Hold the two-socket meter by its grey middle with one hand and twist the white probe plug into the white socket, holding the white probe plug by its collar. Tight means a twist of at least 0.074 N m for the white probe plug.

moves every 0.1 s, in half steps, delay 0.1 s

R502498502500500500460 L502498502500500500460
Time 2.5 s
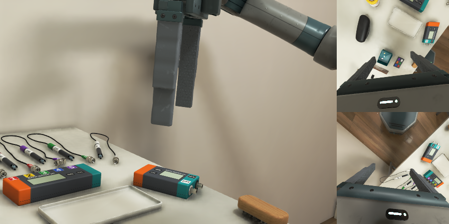C512 R503524508500600500477500403128e551467577 L505528380500600500522500597128e576460332

R498504496498506500460 L504502514500502500460
R492512488496514498460 L503510532498502498469
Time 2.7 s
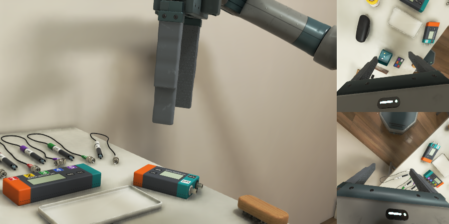C512 R503524508500600500477500403111e551467577 L505528380500600500522500597099e576459332

R483526476494524494460 L501518556498504496500
R473536465492534492460 L500528578498506494500
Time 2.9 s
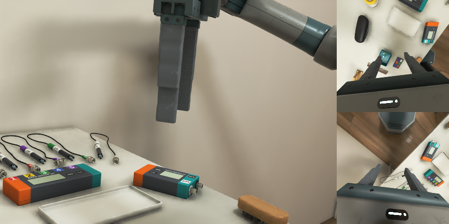C512 R502525506501600499473499404072e550468577 L505529383501600500523500597083e575459332

R467544457490542492467 L498532592498508492500
R465546453490546492500 L498536600498508492500
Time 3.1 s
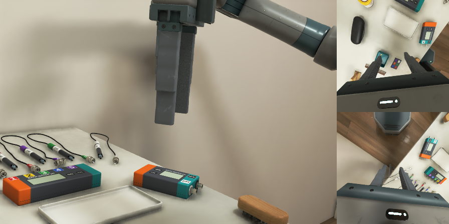C512 R500528504503600497464498407032e549470575 L505531389502600499525501597083e571456336

R465544451488546492500 L500536602498508492500
R465546451488546490500 L501536604498508494500
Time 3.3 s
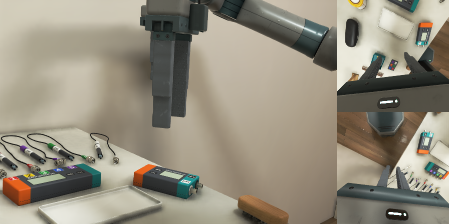C512 R497532500505600494453497412024e546472572 L504534397505600498527501596083e566452341

R465546451488546492500 L501536604498508492500
R463546451488546492500 L499538604498508492500
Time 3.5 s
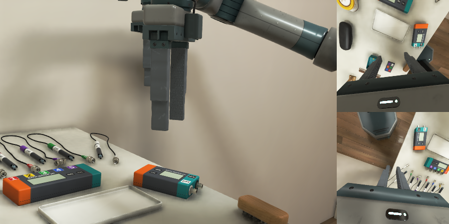C512 R494535496507599490442496419024e544475569 L504537405507600497529501596083e560449348

R463546449488546492500 L499538604500508492500e420500578
R463546451488546490500 L500538602500508492500e418518570
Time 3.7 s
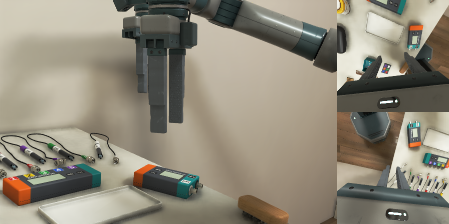C512 R491539492508599486432495427024e542478566 L504540413510599495531502595083e555446355

R461546449488548492500 L500536602500508494500e416534566
R461546451490548492500 L500536602498508492500e416538568
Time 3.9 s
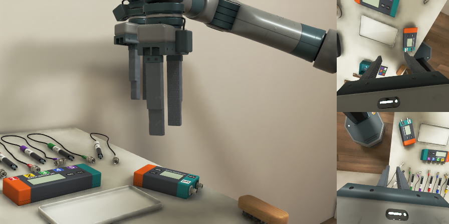C512 R487543488509598482423495437024e541481562 L504543421512599495533501594083e548447361

R461546451490546492500 L500540602498508492500e418536576
R463546451488546492500 L500544600498508492500e420546574
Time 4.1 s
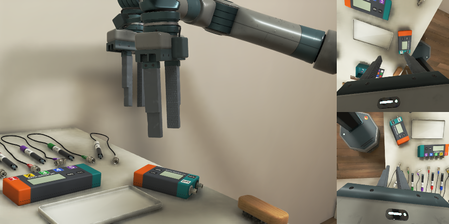C512 R484547484509597478415496448024e539484559 L504546429514599494536501593083e542449366

R465558455488546492500 L500556588500508494500e426552568
R469574459488546492500 L500572572500508494500e433556560
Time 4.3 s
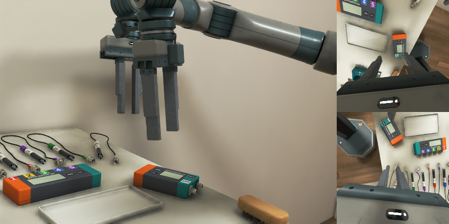C512 R481551480509596474409497459024e538487556 L503550437516598492538501593083e536452372

R479584469490540492500 L501576548500506496500
R488580482492532494500 L503570528500504496500
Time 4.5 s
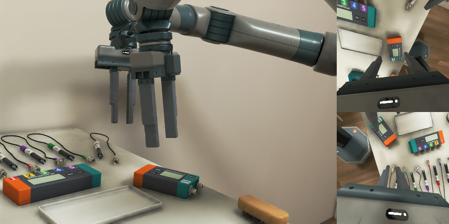C512 R478557476508595470404498471024e537491554 L503556442517598492540501592083e530456377

R496562492 L504552514
R500538498496512500500 L504532506
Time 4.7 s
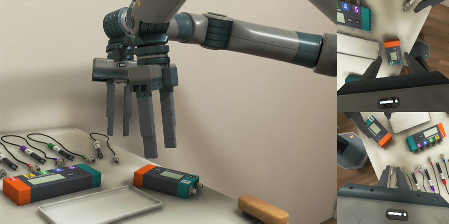C512 R477564475507594468402500479024e536496554 L503562444519598491541500591083e527459381

R502518500
hold
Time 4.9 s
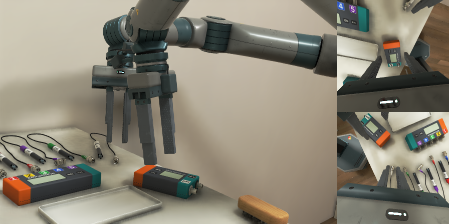C512 R477567474506594467402500482024e536498554 L503564445519598491541500591083e525461382

hold
R502500502500500500500
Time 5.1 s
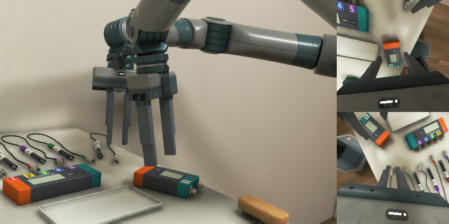C512 R477568474506594466401500483024e536499555 L503565445519598491541500591083e525461382

hold
hold
hold
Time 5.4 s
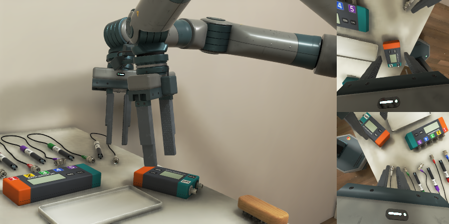C512 R477568475506594466401500483024e536499555 L503565445519598492541500591083e525461382

hold
R504496502
R506494502 L504496502
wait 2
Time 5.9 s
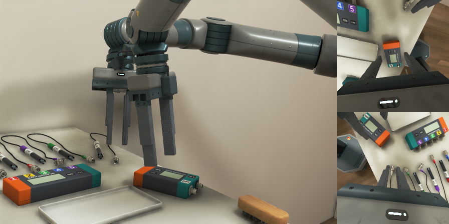C512 R477568475506594466401500483024e536499555 L503565445519598492541500591083e525461382

L504496502
hold
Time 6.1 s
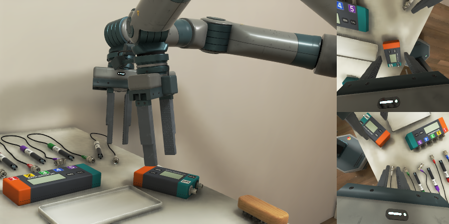C512 R477567475506594466401500483024e536499555 L503565445519598492541500591083e525461382

hold
R502502502 L504502502
R502518502 L504518502
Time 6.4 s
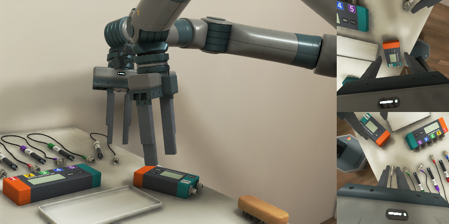C512 R477567475506594466401500483024e536499555 L503565445519598492541500591083e525461382

R502536502 L502536500
R502546502 L502546500
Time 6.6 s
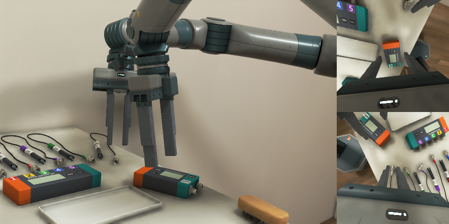C512 R477569475506594466401500483024e536499555 L504566445519598492541500591083e525461382

R502546502 L500546500
R502538500 L502538500
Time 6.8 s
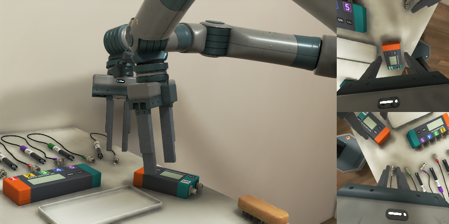C512 R477573475506594466402500483024e536501555 L503570445519598491541500591083e524463383

R502530500 L504530500500500500500
hold
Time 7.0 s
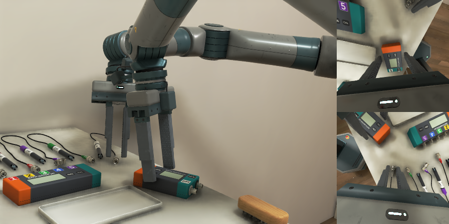C512 R477576475506594466402500483024e536504555 L503573445519598491541500591083e523465383

R504508502
Re498500494 L502502502
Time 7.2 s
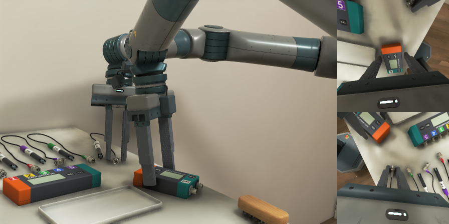C512 R477578475506594466402500483024e535505555 L504575445519598491541500591083e522466384

hold
R502498502
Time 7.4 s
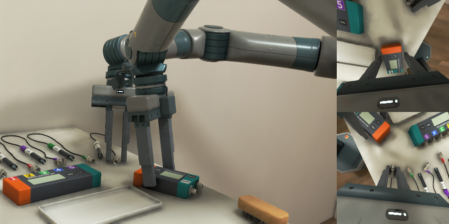C512 R477578475506594466401500483024e536505555 L504575445519598492541500591083e522466384

hold
R502498502500500500476 L502498502500500500460
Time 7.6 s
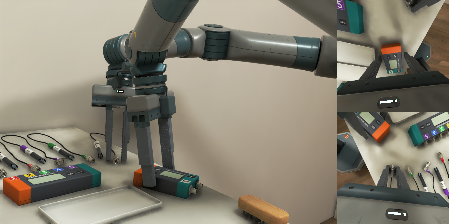C512 R477578475506594466401500483024e536504555 L504575445519598492541500591083e522466384

L502498502500500500460
L502498502500500500460
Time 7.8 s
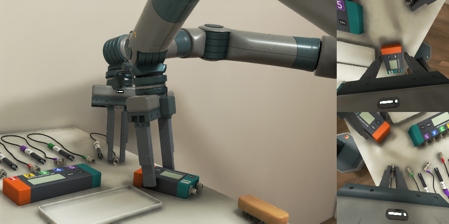C512 R477578475506594466401500483013e535504555 L504575445519598492541500591067e522466384

L502498502500500500490
R502496500 L502496500500500500490
R502488500 L502484500500500500490
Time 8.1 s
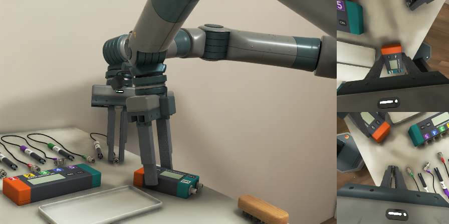C512 R477578475506594466401500483013e535504555 L503575445519598492541500591065e522466384

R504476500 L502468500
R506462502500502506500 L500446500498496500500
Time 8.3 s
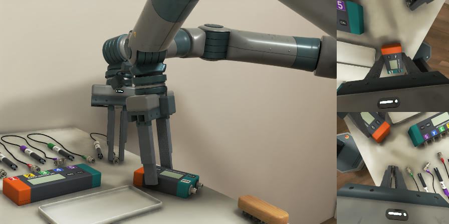C512 R477577475506594466401500483013e535504555 L503574445519598492541500591065e522466384

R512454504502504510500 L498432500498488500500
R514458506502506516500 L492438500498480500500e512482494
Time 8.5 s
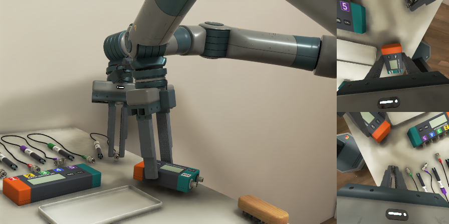C512 R477574475504594466401499483013e536502555 L503570444519598492540500592065e523464383

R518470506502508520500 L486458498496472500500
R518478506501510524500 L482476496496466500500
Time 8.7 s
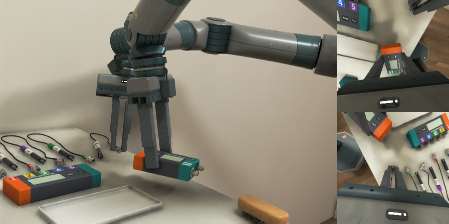C512 R478571475499594467401494485014e536499558 L503565444520598492535500594065e525462382

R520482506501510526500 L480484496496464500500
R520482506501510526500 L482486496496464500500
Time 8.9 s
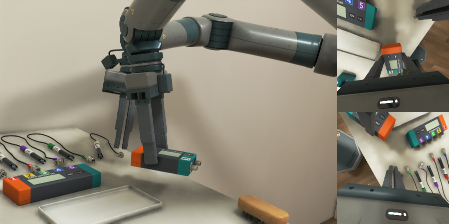C512 R479570475492594468402488488000e538496562 L501564444520598493525501597065e525461382

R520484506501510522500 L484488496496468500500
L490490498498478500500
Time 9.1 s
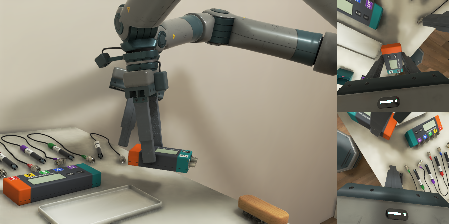C512 R480569476484594469402480490000e539492565 L499563443521598494516502599065e526461382

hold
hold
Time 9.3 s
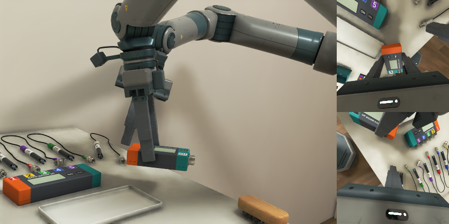C512 R482568476480593469403477492000e540490567 L498563443522598495509503600065e526460382

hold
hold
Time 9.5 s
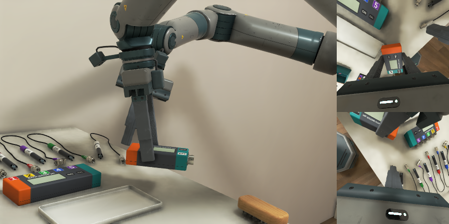C512 R481568476480593469403476493000e540489568 L498563443522598495508503600065e526460382

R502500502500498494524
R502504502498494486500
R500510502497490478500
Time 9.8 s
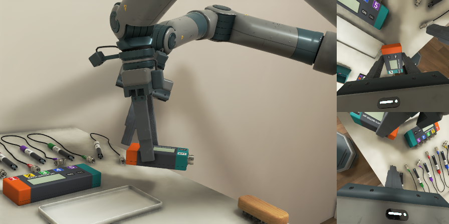C512 R482568476480593469403477492000e540489568 L498563443522598495508503600065e526460382

R500512504497488472500
R500512504497488470500
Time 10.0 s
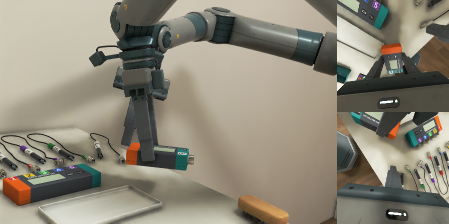C512 R481569476486594469402482490000e539492566 L498562443521598495508503600065e526460382

R502516502497488472500
R502526500496490480500
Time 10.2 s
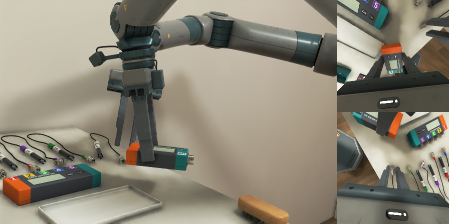C512 R481570477495594467401490487024e538495564 L498563443522598495508503600065e526460382

R502536500498494488500
R502538502
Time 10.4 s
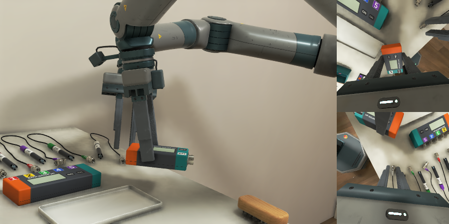C512 R481572477503594467401497484024e537499561 L498563443522598495509503600065e526460382

R502534502
R502522502500500500500
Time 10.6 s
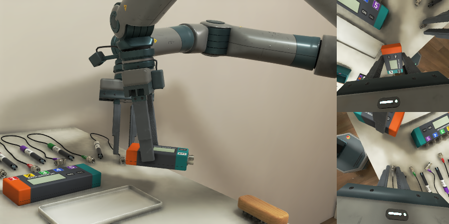C512 R481575476505594466401500483024e537501560 L498563443522598495509503600065e526460382

hold
hold
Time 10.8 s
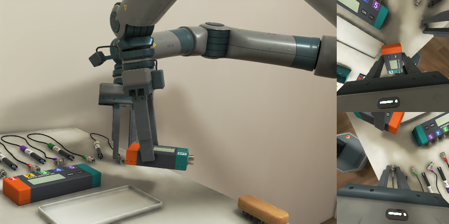C512 R481577477506594466401500483024e537503560 L498563443522598495509503600065e526460382

R504498502
hold
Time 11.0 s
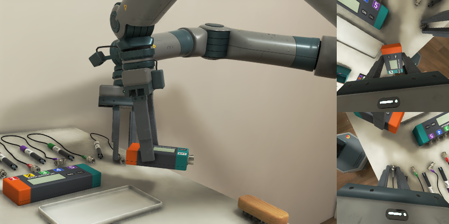C512 R481578477506594466401500483024e536503560 L498563443522598495509503600065e526460382

hold
R502498502500500500476
hold
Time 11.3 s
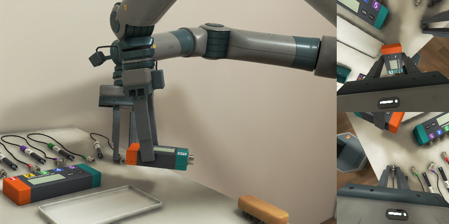C512 R481578477506594466401500483024e537503560 L498563443522598495509503600065e526460382

hold
hold
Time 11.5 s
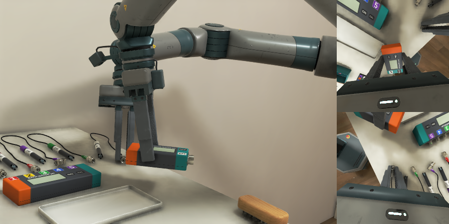C512 R481578477506594466401500483013e537503560 L498563443522598495509503600065e526460382

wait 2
R504480500 L498496502498490500500
R504462500500502504500 L492494500498478500500
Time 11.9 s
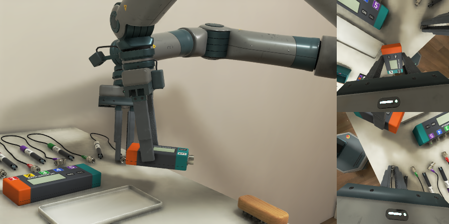C512 R481578477506594466401500483013e536503560 L498563443522598495509503600065e526460382

R508454498502508516500 L486492500496466502500
R514458496501516528500 L482490500496458502500e496510498
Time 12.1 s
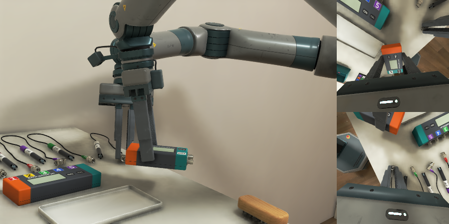C512 R481576476505594466401500483013e537502560 L497563443522597496504503600065e526460382

R520468492501520538500 L480488500494454502500e492518494
R524474491501522542500 L478488499494452502500e492520494
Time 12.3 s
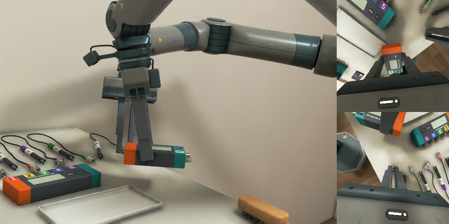C512 R481573476498594467401493487013e538498563 L496562443522598497493505600065e526460382

R524480491501524542500 L478490499494452502500e494510500
R524482491501524544500 L476490499496452502500e498500506
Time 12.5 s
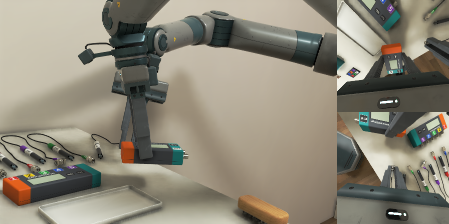C512 R483571476485594468402482493013e539492567 L494561443522598498480506598065e526461381

R526480491501524544500 L478490499496452502500e498496508
R528480491501524544500 L478490499496450502500e498496508
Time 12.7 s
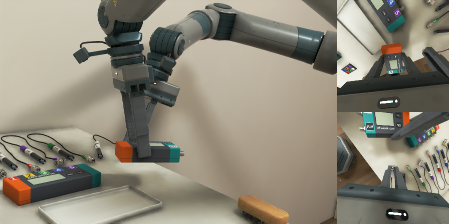C512 R484569475472591471405470499013e541486568 L492561443521598500467507594065e526461381

R528478491501524544500 L478490499494450502500e496506502
R526478491501524544500 L476490499494452502500e494516498
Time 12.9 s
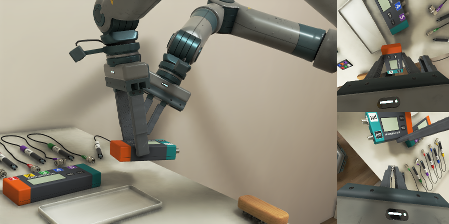C512 R486568474459587474409459505013e542482568 L490560443521598502455508589065e526460381

R524478491501524546500 L476490499494452502500e494514498
R524476491501524546500 L476490499496452502500
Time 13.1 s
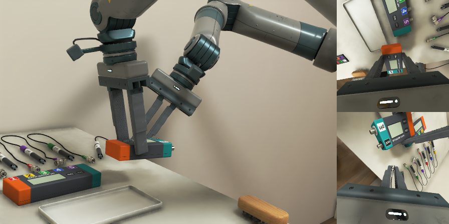C512 R488567474447582477415448510013e542480566 L488560442520598503443509582065e526461381

R526474491501524546500 L478490499496452502500
R526474493501526546500 L478490499496452502500
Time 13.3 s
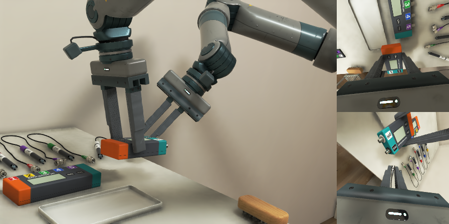C512 R490565473436575481423438515013e541481563 L486559442519598504433510573065e526461380

R528474495501526546500 L478490499494452502500e496504506
R526474493501524546500 L478490499494452502500e494514500
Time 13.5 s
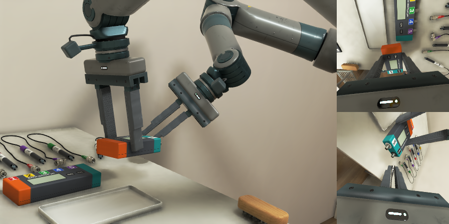C512 R492563472426566486432429520013e539482558 L484559442518598505423511563065e526461380

R516476480501520536500 L480490500496458502500e494514498
R505480468501514524500 L486492500498466502500e494510502
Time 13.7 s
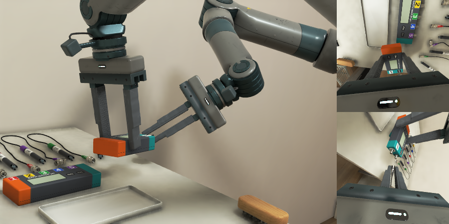C512 R494562472418556492443421524013e538484551 L482558442517598506415512552065e526461381

R499486470502508514500 L492494500
R496492480 L496494502498490500500
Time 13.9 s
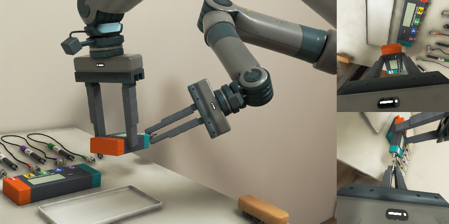C512 R495560469413550496451417526013e536486544 L480558442516598507410512543065e526462380

L500496502
hold
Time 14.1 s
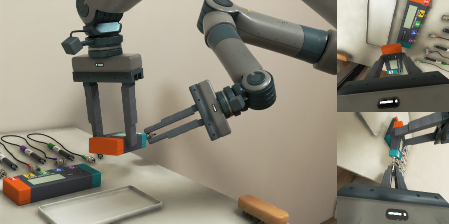C512 R494559467412547497454415526013e536487541 L479558442516599507409512539065e526462380

R502498500
hold
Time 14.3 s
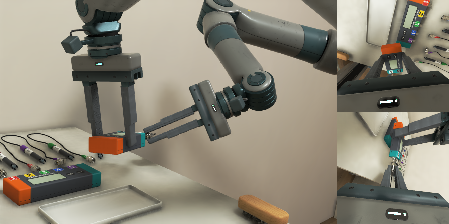C512 R494559467412547497454415526013e536487540 L479557442516598507409512539065e526462381

hold
hold
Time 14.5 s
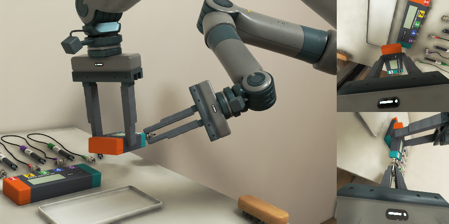C512 R494559466412547497454415526013e536487540 L479558442516599507409512539065e526462381

R500500498500506500500
R498500494500512498500
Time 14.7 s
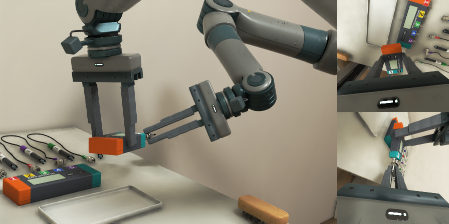C512 R494559466412547497454415526013e536487540 L479558442516598507409512539065e526462381

R496500488500512498500
R496498486
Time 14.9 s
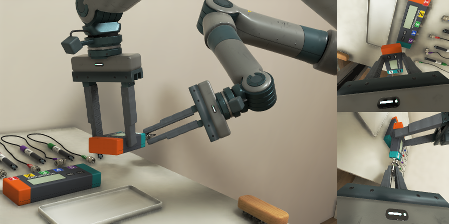C512 R494560466412547500455415527013e536487539 L479558442516599507409512539065e526462381

R496498488
R498498490
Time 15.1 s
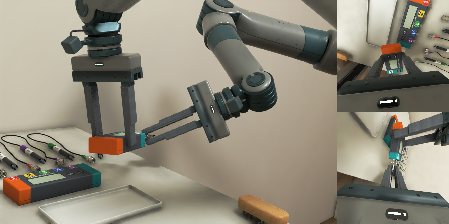C512 R493560465412548502455415529013e536488536 L479558442516598507409512539065e526462381

R498498492
R498496492
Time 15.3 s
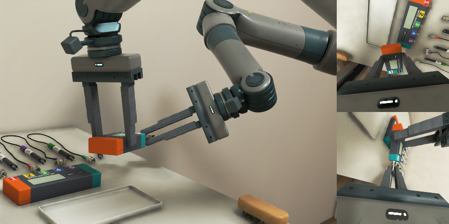C512 R493560464412548503455416529013e536488535 L479558442516598507409512539065e526462381

R498496490
R498496490498500498500
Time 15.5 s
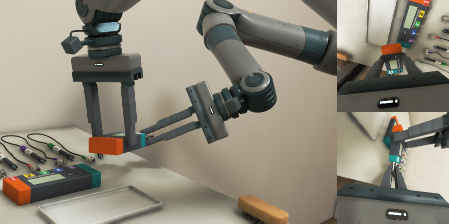C512 R492560463412548503455416529013e536488535 L479558442516599507409512539065e526462381

R500498492496500492500
R500498494494498488500
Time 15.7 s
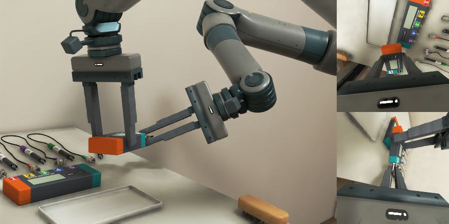C512 R492560462412548503455416529013e536488534 L479558442516599507409512539065e526462381

R500498496492496484500
R500496496490496480500e501494536
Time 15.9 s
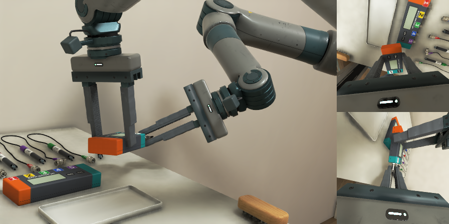C512 R492560462414551503452418530013e536488535 L479558441516599506409512539065e526462381

R500496496488496480500
R500496496487496478500
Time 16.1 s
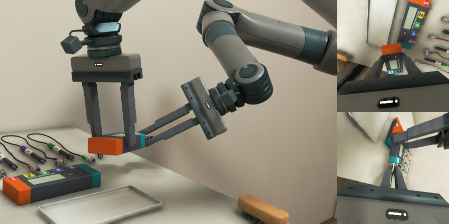C512 R492560462417556501447421531013e536488538 L479558441516599506409512539065e526461381

R502498498487496478500 L504496502
R502498498485496476500
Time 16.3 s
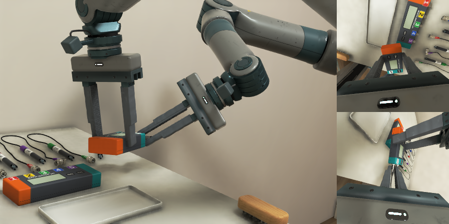C512 R492560461420561498442425533013e536487541 L479558442516599507409512539065e526461380

R504498500483494472500
R504498500481494466500e507502560
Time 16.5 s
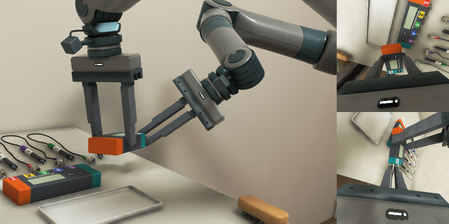C512 R492560461425566495437431535013e536487544 L479558441516599507409512539065e526461380

R504498500477494461500
R504498500475494459500
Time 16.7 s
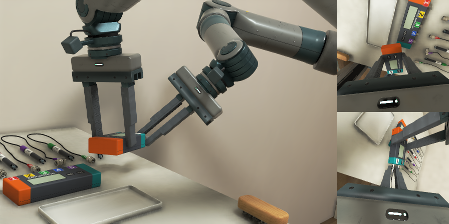C512 R492560461431572491430439537013e537488549 L479558442516599507409512539065e526461380

R504498500475494457500
R504498500475494457500
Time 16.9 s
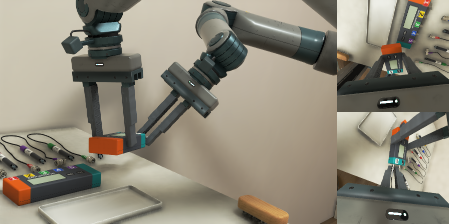C512 R492560461440579485423450540013e537488554 L479558442516599507409512539065e526461380

R504498498475494457500
R504498498475496457500
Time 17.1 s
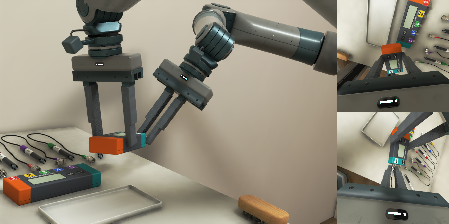C512 R492560461451585479417462541013e538490558 L479558442516599507409512539065e526461380

R504496498475496455500
R504496498475496455500
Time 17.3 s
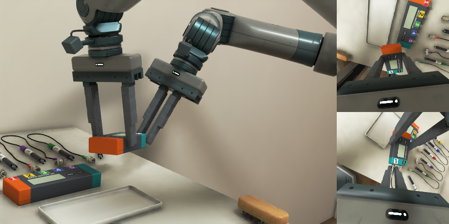C512 R492560461462588472413475542013e538492562 L479558442516599507409512539065e526461380

R504496500477496455500
R504498500477496455500
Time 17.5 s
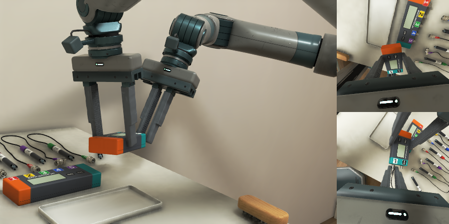C512 R492560461474590466410490542013e538496564 L479557442515599507409512539065e526461380

R504498500479498455500
R504498498479498453500
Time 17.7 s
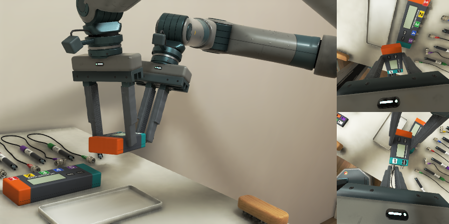C512 R492560461486591460409504541013e538500565 L479557442516599507409512539065e526461380

R506496498479498453500
R506496498479498453500
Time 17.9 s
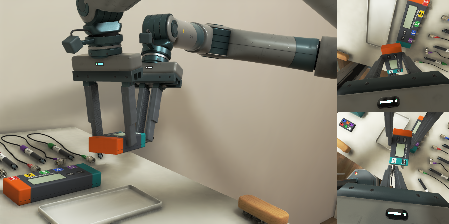C512 R492560461498589455410518539013e538504564 L479557442515599506409512539065e526461380

R506496500479496453500
R504496500479496453500
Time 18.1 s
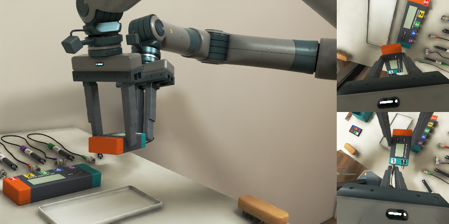C512 R493560460510586450413532537013e537509562 L479557442516599506409512539065e526461380

R504496500479496453500 L502496502502498500500
R504496500479498455500
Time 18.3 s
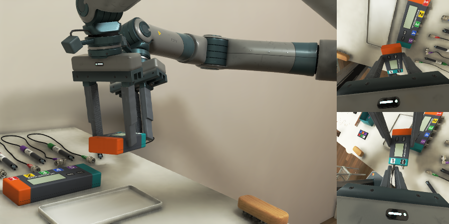C512 R493560460522581445417545534013e536513559 L479557442516599506409512539065e526461380

R506498500481498456500
R506498500481498456500
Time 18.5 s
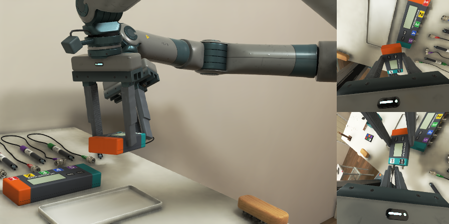C512 R493560460533574441424557530013e536517555 L479557442516599507409512539065e526461380

R508498502487498468500
R508498504
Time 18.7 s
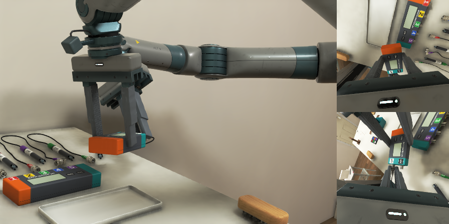C512 R493560460542566437431568526013e535520551 L479558442516599507409512539065e526461380

R508500506 L502496502
hold
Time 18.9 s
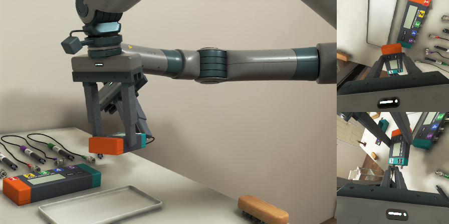C512 R493560460546561435436574523013e535522548 L479558442516598507409512539065e526461380

hold
R506500504
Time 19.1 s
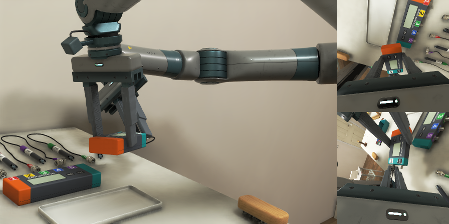C512 R493559461546560435437574523013e535522548 L480558442516598507409512539065e526462380

hold
hold
R506500504502498500511
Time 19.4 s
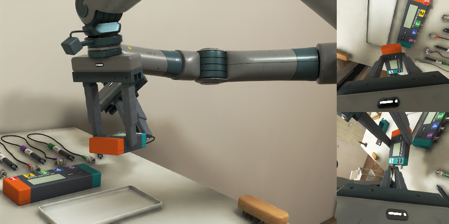C512 R493560461547560435437574523013e535522548 L480558442516598507409512539065e526462380

hold
R506500502502500500500
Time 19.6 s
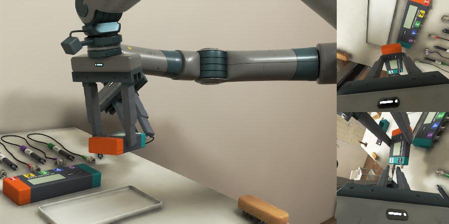C512 R493560461547560435437574523024e535522548 L479558442516598507408512539065e526462380

hold
R498490510
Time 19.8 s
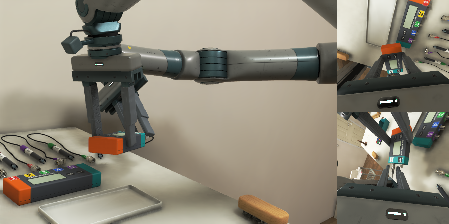C512 R493560461547560435437574523024e535522548 L479558442516598507408512538065e526461380

R485476528
R483458550504500506500 L504498502500498500500
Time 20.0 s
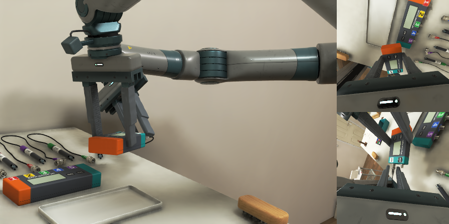C512 R493559461547560436437574523024e535522548 L479558442516598507408512538065e526461380

R490448568508502518500 L508500504500494500500
R502446574511502528500 L514504510502484502500
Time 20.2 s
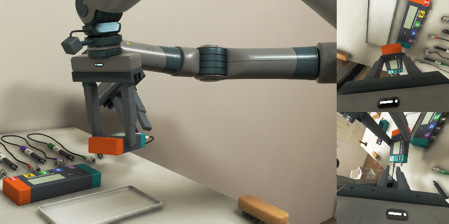C512 R491556465546562436436573524024e535520549 L479558442516598508408512538065e526461380

R512454570513502530500 L520508518504472506500
R515466552509502524500 L525514523506462508500
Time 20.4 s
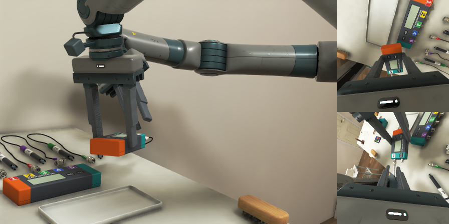C512 R491552471540567438431567527024e536516556 L480558442515599508407511534065e526461380

R511480528506500514500 L527518525508458508500
L527520525508454508500
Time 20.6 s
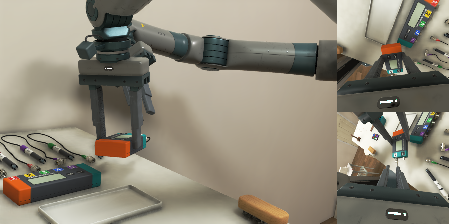C512 R492549475535572440426561529024e537513564 L482560444511599511403508524065e527460379

R504496504 L527520525508454508500
L527518525508456508500
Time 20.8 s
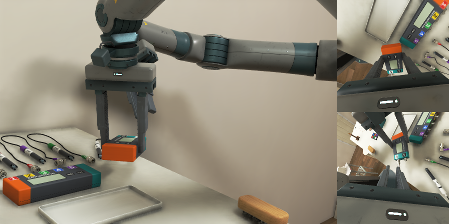C512 R492549476534573440425560530024e538512566 L484562446507599515401506511065e529459377

L527516525506458508500
R504496502 L525518523506462506500
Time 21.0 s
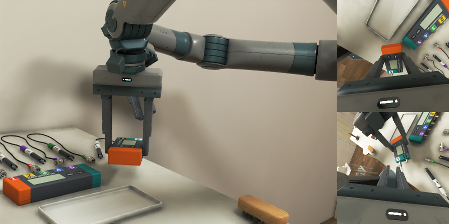C512 R492549476534573440425560529024e538512566 L486564448503598517400503499065e530456377

L522524519506468506500e500490514
L516534512504476504500e492502514
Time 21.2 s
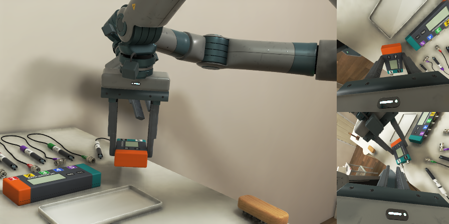C512 R493549476534572440425560529024e538512566 L488565450499598518401501488065e531454378

L510542508
L506544504
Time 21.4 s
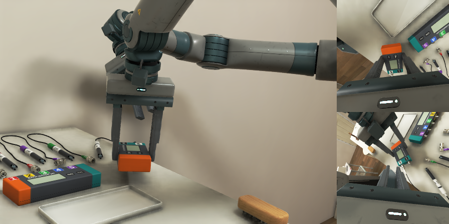C512 R492549476534572440425560529024e538512566 L489568451497598519402500482065e531453379

L504536502
L504524500
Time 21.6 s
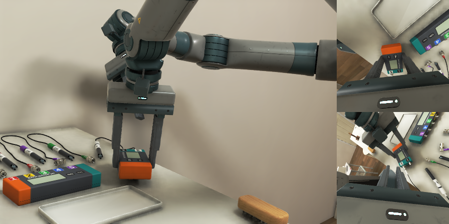C512 R492549476534572440425560529024e538512566 L489572451496598519402500480065e530454381

L504514500
hold
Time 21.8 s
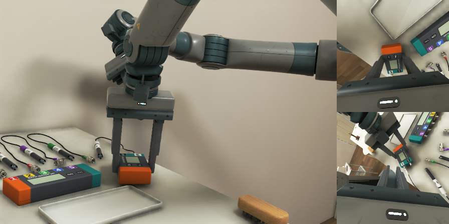C512 R492549476534572440425560529024e538512566 L489574451496598520402500480065e529455381

hold
hold
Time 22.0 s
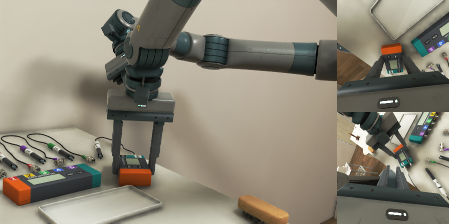C512 R492549476534572440425560529024e538512566 L489575451496598520402500480065e529456381

L502498502500500500518
hold
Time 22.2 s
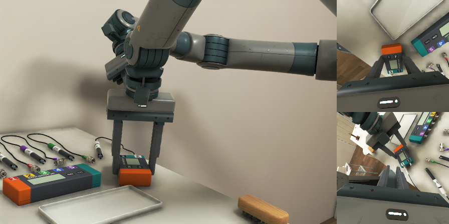C512 R492549476534572440425560529024e538512566 L489575451496598520402500480067e529456381

hold
hold
L502496500
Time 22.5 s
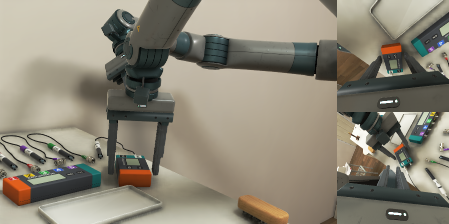C512 R492549476534572440425560529024e538512566 L489575451496598520402500480083e529456381

L502484500
L502468500
L504442500
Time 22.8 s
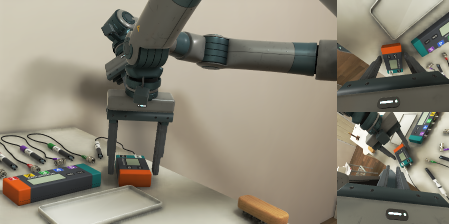C512 R492549476534572440425560529024e538512566 L489575451496598520402500480083e529456381

L504420498
L504404494
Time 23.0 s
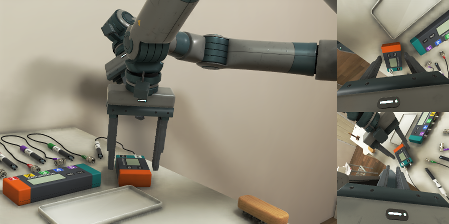C512 R492549476534572440425560529024e538512566 L489571451496598520402500480083e530454380

L506400492
L506408490
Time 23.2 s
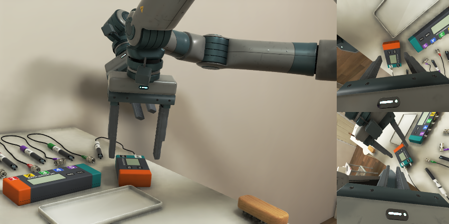C512 R492549476534572440425560529024e538512566 L489564450496598520402500480083e533451378

L504424490
L504450494
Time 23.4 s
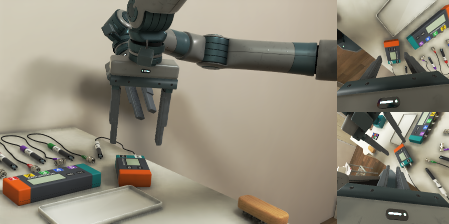C512 R493549476534572440425560529024e538512566 L489556449496598520402500480083e536448376

hold
L504488500
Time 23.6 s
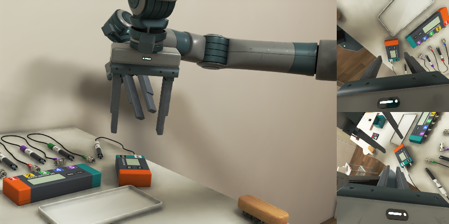C512 R492549476534572440425560529024e538512566 L489551449496598520402500480083e539447374

hold
hold
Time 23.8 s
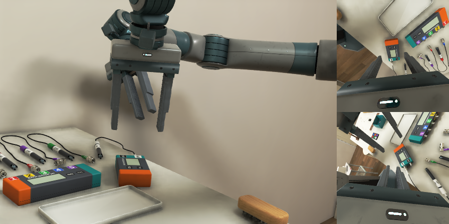C512 R492549476534572440425560529024e538512566 L489550449496598520402500480083e539446374

hold
hold
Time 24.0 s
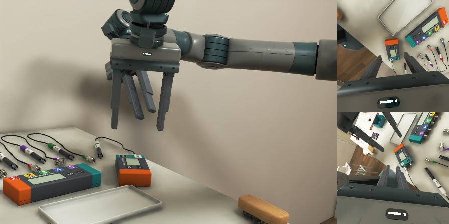C512 R492549476534572440425560529024e538512566 L489550448496598520402500480083e539446374

hold
hold
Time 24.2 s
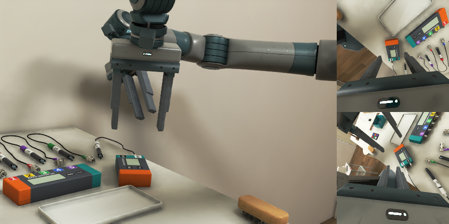C512 R492549476534572440425560529024e538512566 L489550448496598520402500480083e539446374

hold
hold
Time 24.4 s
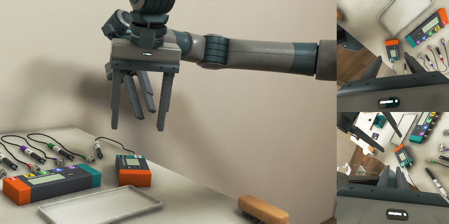C512 R492549476534572440425560529024e538512566 L489550448496598520402500480083e539446374

hold
hold
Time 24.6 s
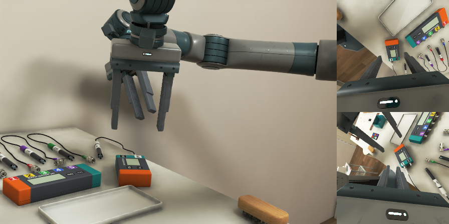C512 R492549476534572440425560529024e538512566 L489550448496598520402500480083e539446374

done
